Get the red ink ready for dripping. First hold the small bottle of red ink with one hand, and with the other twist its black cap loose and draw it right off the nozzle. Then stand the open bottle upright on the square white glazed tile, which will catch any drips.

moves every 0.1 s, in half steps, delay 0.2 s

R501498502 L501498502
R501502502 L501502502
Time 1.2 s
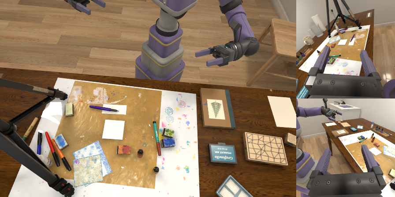C561 R464614402584507446448481417068e458610473 L556625359405507470476543587068e595618429

R501514502e499516496 L499514502e501514498
R501528502e499532498 L499528502e501528498
R499540502e499542498 L501538502e501536498
R499548502e501546496 L501548502e499540498
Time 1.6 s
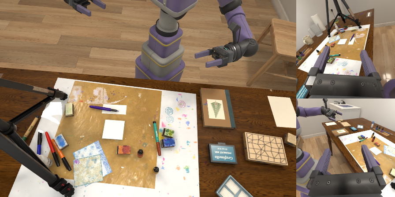C561 R464616402584507446448482417068e458611473 L556628359405507470476543587068e595619429

R501552502e501548496 L501552502e497542497
R501544502e499544498 L502544501e499540498
R501538502e498542499 L502538501e499538498
R501536502e498542499 L499538502e499538498
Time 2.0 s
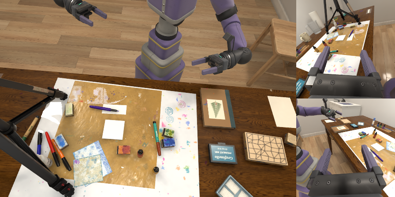C561 R464627402584507446448482417068e458621473 L556639359405507470476543587068e594628428

R501538502e498542499 L499538502e498538499
R501538502e496542499 L501536502e499538498
R501538502e496542499 L501536502e499538498
R501536502e496542499 L501538502e499538498
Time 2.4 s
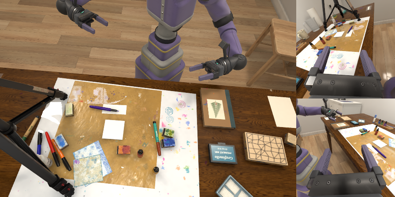C561 R464636402584507446448482417068e458631473 L556647359405507470476543587068e594636428

R501536502e498544499 L501538502e499538498
R501536502e496544499 L501536502e499538498
R501528502e494542500 L499528502e501536498
R501512502e496526499 L499514502e501522498
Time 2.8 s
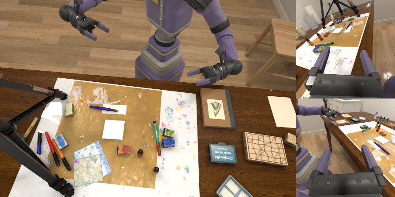C561 R464644402584507446448481417068e457641474 L556656359405507470476543587068e594644428

hold
hold
hold
hold
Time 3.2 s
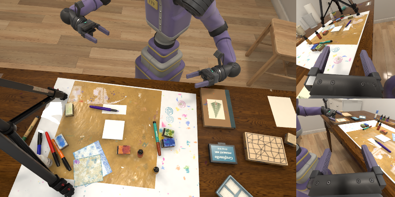C561 R464647402584507446448481417068e456646474 L556659359405507470476543587068e594649428

hold
R504500493505502504500 L497500495
R508498481512504510500 L493500488502498499500
R509496469518508516500 L485500475507494498500
R513496462523510519500 L477500464509492497500
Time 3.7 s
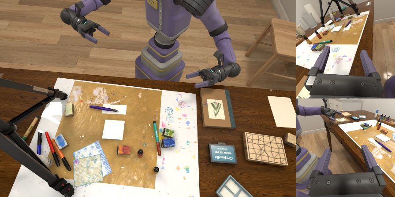C561 R465647401583509445447482417068e456646474 L555659358405507470476543587068e594649428

R514494460527512523500 L471502452514490496500
R512494460527514523500 L463504441516488494500
R512494460525514522500 L461502436517486492500
R512494460525514522500 L461502434517486492500
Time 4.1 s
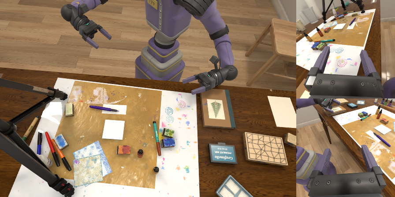C561 R467646393577530443444489418068e453642471 L550659350407512466472536589068e594650423

R511492462525514522500 L461502436516486494500
R511492464523514521466 L461502436518486495478
R511494464521514521500 L461502436519486493500
R509494463523516521500 L461502436517486492500
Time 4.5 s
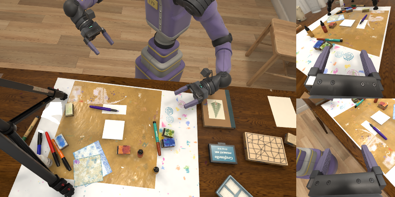C561 R470645384564553444437494423068e450636463 L541660336411521459465526590068e596650410

R508492465523516521500 L461502436516486494500
R510490467521516521500 L461502436516486494500
R510492465520518523500 L461500436517486492500
R511492464520518523500 L461500436517486492500
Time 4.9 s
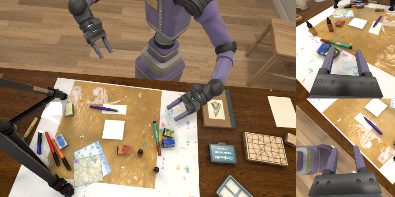C561 R472644375548571449429496429034e449629453 L532661321416531455457516589046e595647394

R509490463520518523500 L462502439517486492500
R509490463520518523500 L465500442516488494500
R508490465518518524500 L469498449514488496500
R510490467518518524500 L477498460512490495500
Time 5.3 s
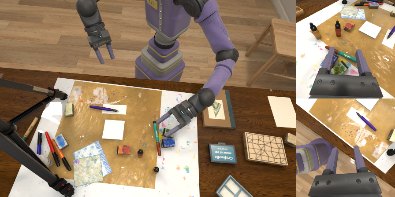C561 R474643366528586456421494439034e453620440 L523662306423541451449507586046e589641378

R508490473515514519500 L485498475507494496500
R505492483509510513500 L489498486505496497500
R504494495504506507500 L495498496
hold
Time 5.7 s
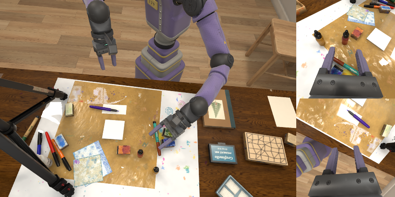C561 R476641358508594467415488448034e462611428 L518662296427548450444501583046e581638369

hold
R501500504
hold
hold
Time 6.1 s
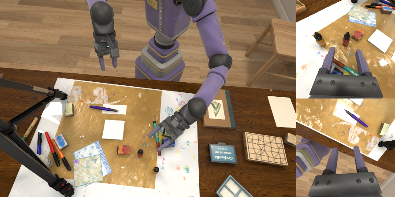C561 R476640357504595469415487450034e464609426 L517662295428548450443500582046e580638368

R500498506 L503496505
R502498509 L502496507
hold
L500496506
hold
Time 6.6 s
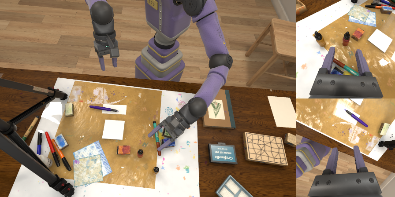C561 R476640357504595469415487450034e463609426 L517662296428549450443500582046e580638368

hold
R501498504501544484500 L494506500
R501498504503588470500 L485516494
R501500504504602466500 L475526486
R501498504504604466500 L467534484
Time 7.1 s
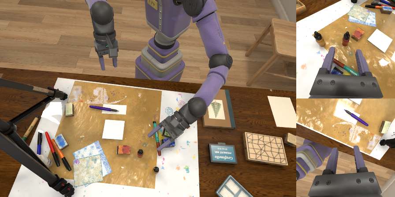C561 R476640357504595468408491461034e463610426 L517663295428548450443500582046e579638368

R501498504504604466500 L463532483
R501498504504604466500 L467524484
R501500504504604466500 L474514488
R501498504503598468500e513514491 L481508492
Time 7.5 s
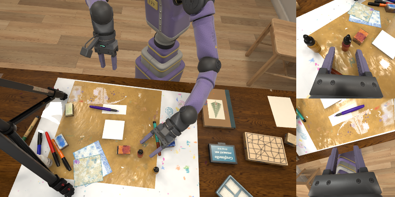C561 R476640357504595468409517538034e464612426 L510670291428548450443500582046e568641366

R501498504502560480500 L490502499
R503500505502520492500 L497498503
hold
R501498504 L503496505500500500471
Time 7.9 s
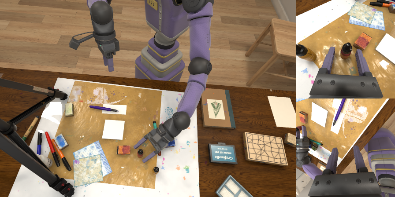C561 R476640357504595468455530584034e465614425 L505673288428549450443500582046e561641364

hold
hold
hold
hold
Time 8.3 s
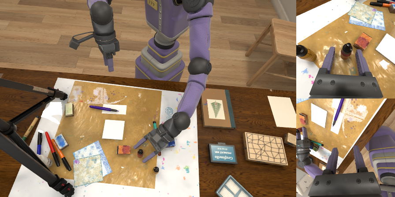C561 R476640357504595469457530585034e466614425 L505673288428549450443500582044e560641364

L500496506500500500493
hold
hold
hold
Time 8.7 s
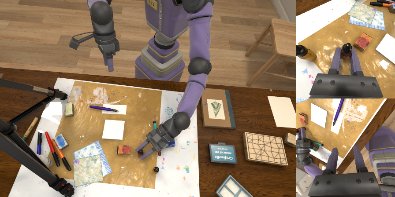C561 R476640357504595469457530585034e466614425 L505673288428549451443500582020e560641364

hold
hold
hold
L502494507
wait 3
R501498504501534490500 L499482510
R501498504502568478500 L495468517
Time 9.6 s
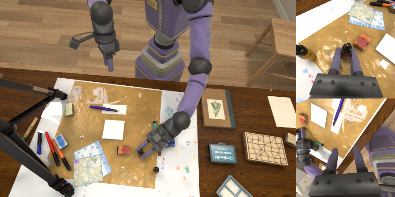C561 R476640357504595469457530585034e466614425 L505673288428549451443500582020e561641364

R501498504502578473500 L490450533498502499500
R501500504502578473500 L481436549496506501500
R501498504504580474500 L470446573491516502500e541494508
R503498505504580474500 L462464593486524504500e538500513
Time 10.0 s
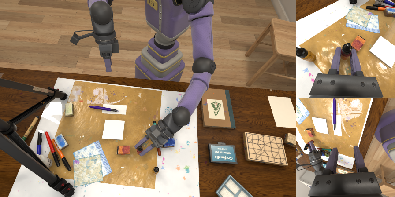C561 R476640357504595469497532595034e466615425 L504667291428549450444501583020e566640364

R503500505504578474500 L457478604484530504500
R501500504503574476500 L456486608482532503500
R499498504502546486500 L453490609482532505500
R501498504499516496500 L453490609482534505500
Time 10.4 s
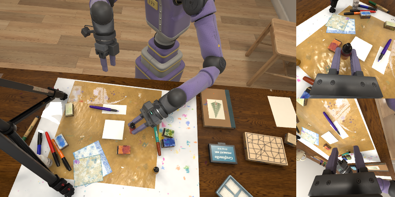C561 R476640357504595469557524579034e468617424 L496658309420543458457508590020e575640368

L455490610482534503500
L457490610482532503500
L459490603482530503500
L462492593484528504500e487510502
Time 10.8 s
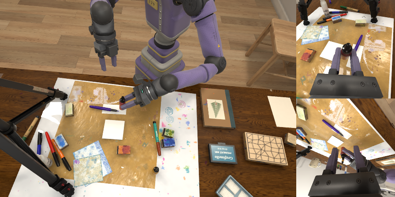C561 R476640357504595468574519565034e468618424 L486657332411536473479520596020e578644372

L471492569489522503500e488506499
L483494545493514502500e488504499
L493498523e492502498
Le495500496
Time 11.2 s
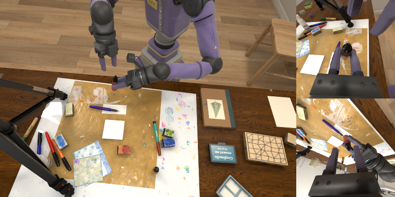C561 R476640357504595468573519565034e468618424 L478655350406532486497530595020e576647374

L501498504
hold
R501500504
R508508500
R516518496500498500500
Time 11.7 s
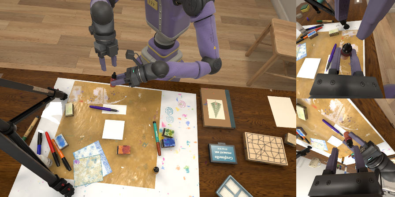C561 R476640357504595468573519565034e468618424 L477655353406531489499531595020e576647374

R516528494
R511534493
R506532493
R503524497500500500500
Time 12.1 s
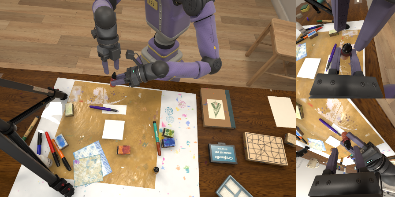C561 R479644356504595468573519566034e470619423 L477655353406531489499531595020e576647374

R502512501
hold
R501500504
R501500504500500500466
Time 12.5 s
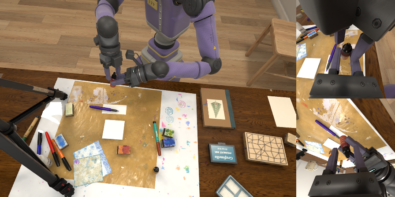C561 R479650354504595469573519566034e471621423 L477655353406531489499531595020e576647374

hold
hold
hold
R499498504
R499498504
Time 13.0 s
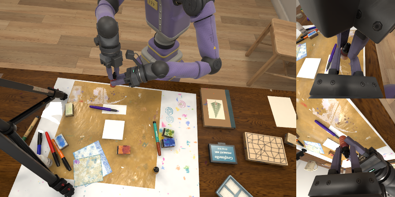C561 R480650354504595469573518566018e471621423 L477655352406531489499531595020e575647374

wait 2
R499498504498456514500
R499498504496412528500
R501498504494398534500 L501498504498502499504
R501498504496396534500
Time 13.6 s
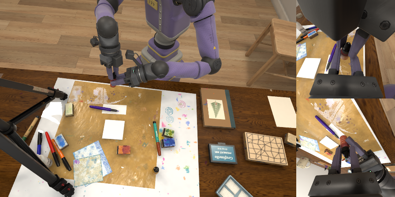C561 R479650354504595469554524581017e471621423 L477655353406531488499531595021e575648374

R501498504496394534500
R501498504494394534500
R501496504494396534500 L501496504502500501500
R501496504494396534500
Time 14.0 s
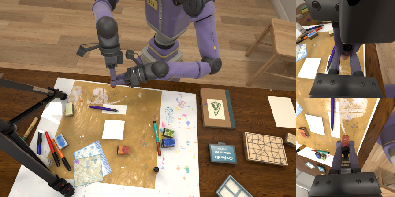C561 R479650354504595470475530592017e469618423 L477655353406532489500532595020e575647374

R501498504494394534500e501496498
R501498502492394533500
R503498503493394531500
R503498505495396532500 L499498504
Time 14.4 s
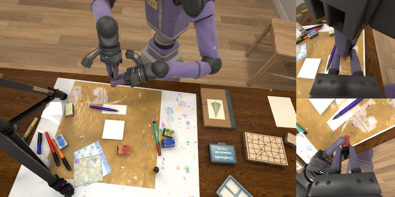C561 R479650354504595470411517543017e468616423 L477655353406532489499532595020e575647374

R501498504494396534500
R501498504495402530510
R503498505497438518508
R503498505498478506500
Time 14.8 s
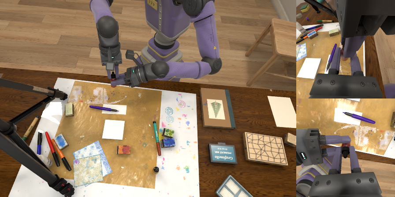C561 R479650354503595469406492467017e467614424 L477655353406532489499532595020e576647374

hold
R501498504501508496500
R501498504502544486500
R501498504504584474500
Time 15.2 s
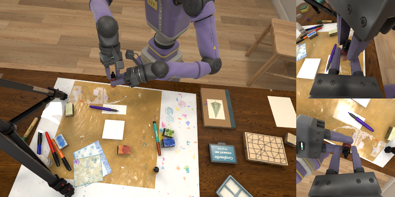C561 R479650354504595469414488451025e467613424 L477655353406531489499531595020e575647374

R501498504504602466500
R501500504504604466500
R501500504504604466500
R501498504504604466500e512514495
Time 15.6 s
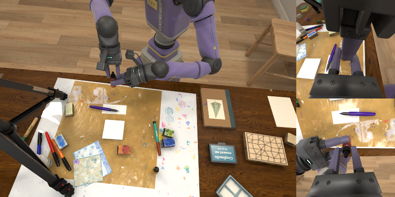C561 R479650354505595469401508510025e467614424 L477655353406531489499531595020e575647374

R501498504504606466500
R501498504506606466500
R501498504506604466500
R501498504503604468500
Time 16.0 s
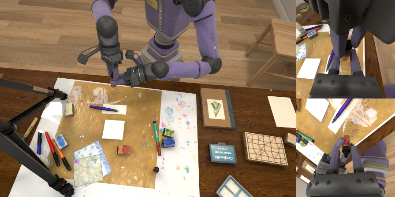C561 R479650354505595469443528577025e468617424 L477655353406531489500531595020e575647374

R501500504503604468500
R501498504504604466500
R501498504504604466500
R501500504505598468500
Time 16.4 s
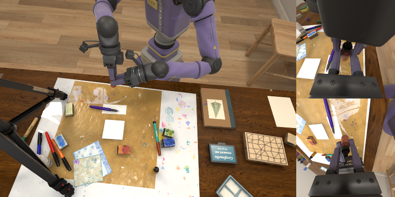C561 R479650354504595469521530593025e470619423 L477655353406531489500531595020e575647374

R501498504504562480500
R501498504
hold
R501498504498500499475
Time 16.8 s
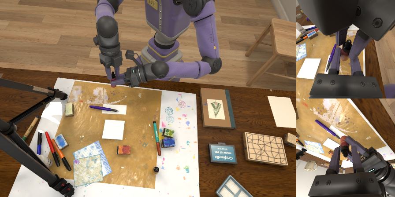C561 R479650354504595469573518566025e471620423 L477655353406531489499531595020e575647374

hold
hold
hold
hold
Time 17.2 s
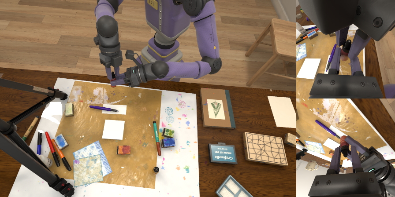C561 R479650354504595469573519566018e471621423 L477655353406531489500531595020e575647374

hold
R501500504501492502500
R501500504500456515500
R501498504496416528500
R501498504495398532500e498494499
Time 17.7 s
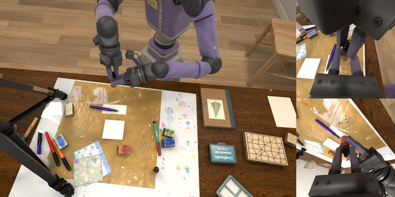C561 R479650354504595469568520571017e471620423 L477655353406532489500531595020e575647374

R501498504494396534500
R501498504494396534500
R501498504494396534500
R501498504494396534500
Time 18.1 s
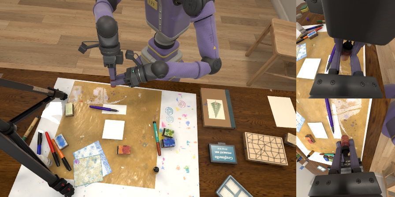C561 R479650354504595469495531595017e470619423 L477655352406531489499531595020e575647374

R501498504494394534500
R501496502494394534500
R501496502494396534500
R501496502492396533500
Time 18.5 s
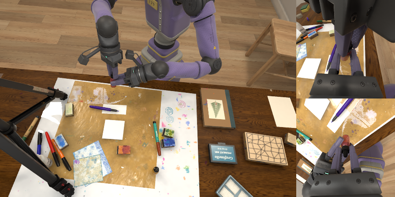C561 R479650354504595470423522559017e468616423 L477655352406531489499532595020e575647374

R501498502492394533500
R501498502495394532500
R503496503495402530510
R503496503497438518508
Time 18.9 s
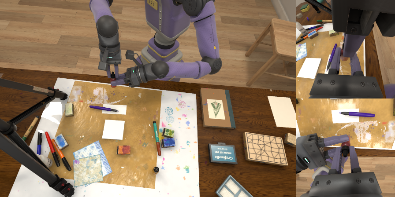C561 R479650354503595469401499485017e467614424 L477655352406532489499531595020e575647374

R503498503498478506500
R501500504
R501498504499508498500
R501498504500544485500
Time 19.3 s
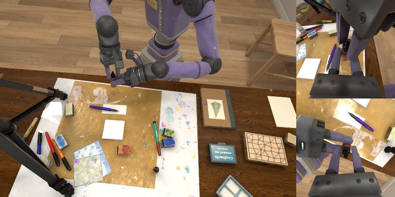C561 R479649354504595469414487450025e467612424 L477655353406531489500531595020e575647374

R501498504504584472500
R501498504506602466500
R501498504504604466500e509514497
R501500504504604466500
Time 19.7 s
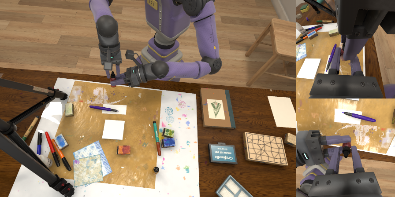C561 R479649354504595469401501490025e467613424 L477655353406531489500531595020e575647374

R501500504504604466500
R501498504506604466500
R501498504504604466500
R501498504503606468500
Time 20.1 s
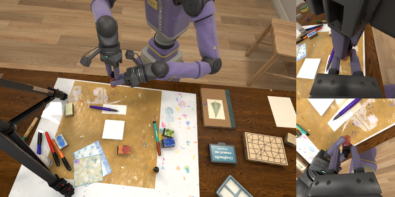C561 R479650354505595469426524563025e468616424 L477655353406531489500531595020e575647374

R501498504506606466500
R501498504504604466500
R501500504503596468500e514516496
R501500504504560480500
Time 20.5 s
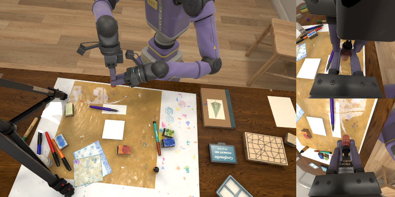C561 R479649354504595469501531595025e469618423 L477655353406531489499531595020e575647374

R501500504502522494500
R501498504
R501498504500500500475
hold
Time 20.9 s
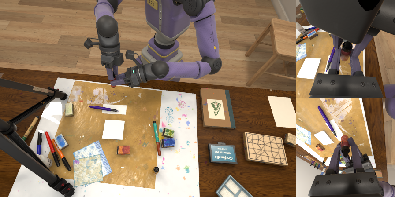C561 R479650354504595469539527588025e471620423 L477655353406531489499531595020e575647374

hold
hold
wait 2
R500498506498454514500
R500498506496410528500
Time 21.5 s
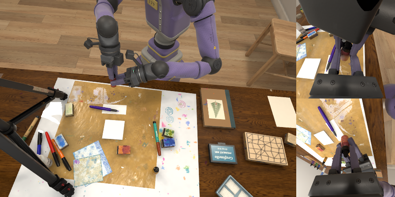C561 R479650354504595469539527588017e471620423 L477655353406531489499531595020e575647374

R501496504494398534500
R501496504494396534500
R501496504494396534500
R501498504494396534500
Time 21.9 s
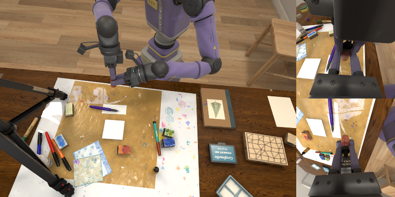C561 R479650354504595469485531594017e469618423 L477655353406531489499532595020e575647374

R501496502494396534500
R501496502494394534500 L501498504
R501496502492394533500
R501494504492394533500
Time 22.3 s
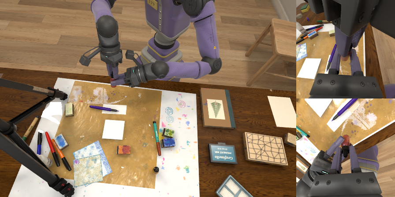C561 R479649355504595470417520552017e468615423 L477655352406531489499532595020e575647374

R501494504495396532500
R503492505495402530500
R503490505497438518500
R503488505
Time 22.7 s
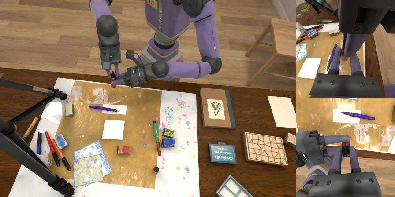C561 R479649355503595469403496475017e467613424 L477655352406531489499531595020e576647374

R503492505
R500496506500500500500
hold
R501500504
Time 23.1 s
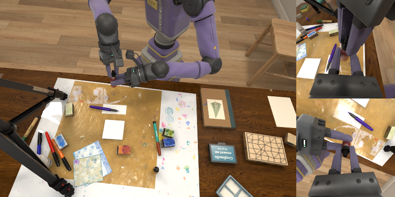C561 R479648355504595469414488450017e466611424 L477655353406531489500531595020e576647374

R501498504
R500492506
R500484508
R500474513
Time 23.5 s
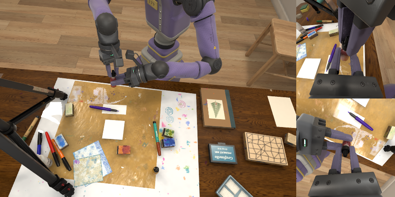C561 R479647355504595469414488450017e466611424 L477655353406531489500531595020e575647374

R499470516500498500500 L501498502
R493486517501492502500 L500500492502498501500
R487508515506484508500 L501504477506496502500
R486528512507478511500 L502508452510494501500
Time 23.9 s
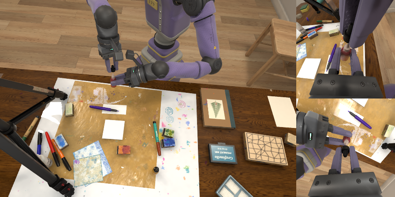C561 R479643357504595469415488449017e464609425 L477655352406531489499531595020e576647374

R487540509507478511500 L505512428516490503500
R485546508508478509500 L507514412520486502500
R485546510508476509500 L508514404520484502500
R485544510507476511500 L506516402520484502500
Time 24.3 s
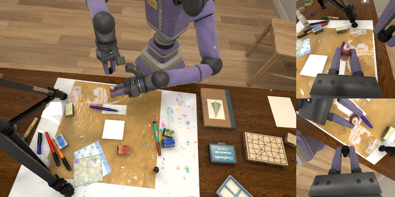C561 R476650358502597475425485435017e464611425 L478657339406531487493521598020e574644370

R485544508507478511500 L505518406522486504500
R485546508507478511500 L504526422518488503500
R485548508507478511500 L504536445512490501500
R489548509506484508500 L502538473506494500500
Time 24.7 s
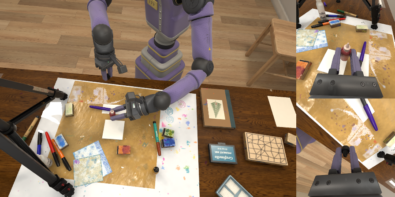C561 R472660359498598481439484422017e466614425 L479662318407531482483505598020e565644367

R494548507503490505500 L501534496
R498544506501494502500 L500522506500500500500
R500536506 L500514506
R503526505
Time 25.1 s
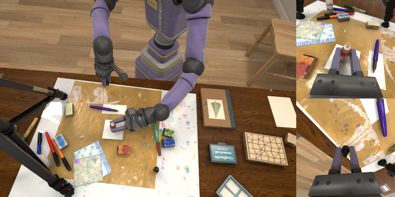C561 R470671360495599485449485415017e469618424 L479670312407531480479501598020e556645367

R500518506
R500510506
R501504504
hold
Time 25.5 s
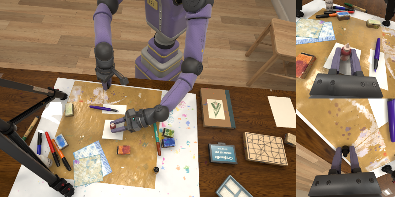C561 R470677360495599485449485415017e471621423 L479671312407531480480501598020e555645367

hold
R501498504
hold
hold
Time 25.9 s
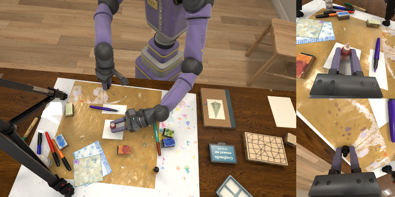C561 R470677360495599485449485415017e472622423 L479671312407531481480501598020e554645367

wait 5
R501498504500500500517 L503498505500500500524
hold
hold
L501496504
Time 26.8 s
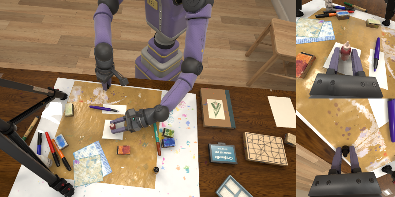C561 R469677360495599485449485415021e472621423 L479671312407531481480500598033e555645367

R502500509
R502496509 L505494506
R502490507498500499500 L513490506
R502474507 L527480508
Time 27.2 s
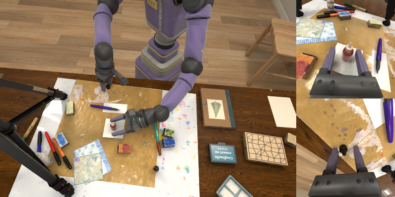C561 R469677360496599485449485415034e471621423 L479671312407531481480500598044e555646367

R502458509 L539470509
R499444516 L544456505
R491436529 L544440499
R489438538 L541436495
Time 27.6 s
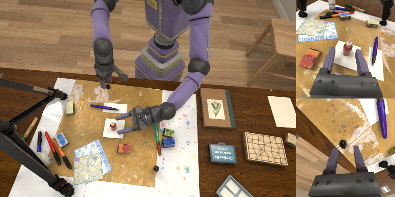C561 R470670360496599484449484415034e469619424 L486667313407531481480500598044e562645368

R487446542 L535440494
R489460536 L525452495
R493474525 L515468498
R498486514 L510482501
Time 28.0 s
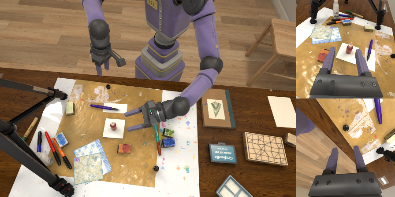C561 R467658367496599484449484415034e460614430 L494654311407531481480500598044e572640366

hold
R501498504
hold
hold
R501498504
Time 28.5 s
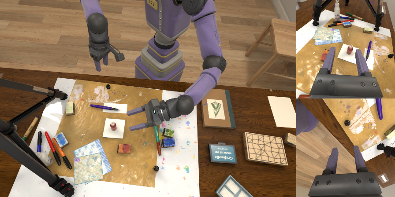C561 R466655370496599485449485415034e457613432 L496651310407531481480500598044e574638365

hold
L501500502
hold
L501498502
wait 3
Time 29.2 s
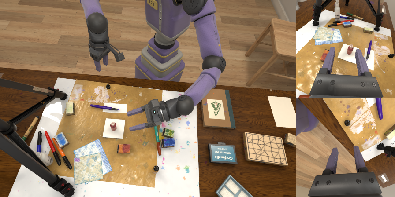C561 R466655370496599485449485415034e457613432 L496651310407531481480500598044e573638365

hold
hold
hold
hold
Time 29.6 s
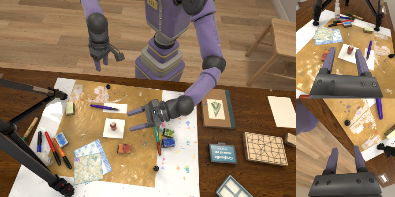C561 R466655370496599485449485415034e457613432 L496651310407531481480500598044e573638365

hold
hold
hold
hold
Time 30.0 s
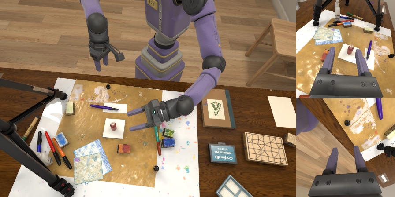C561 R466655370496599485449485415034e457613432 L496651310407531481480500598044e573638365

done
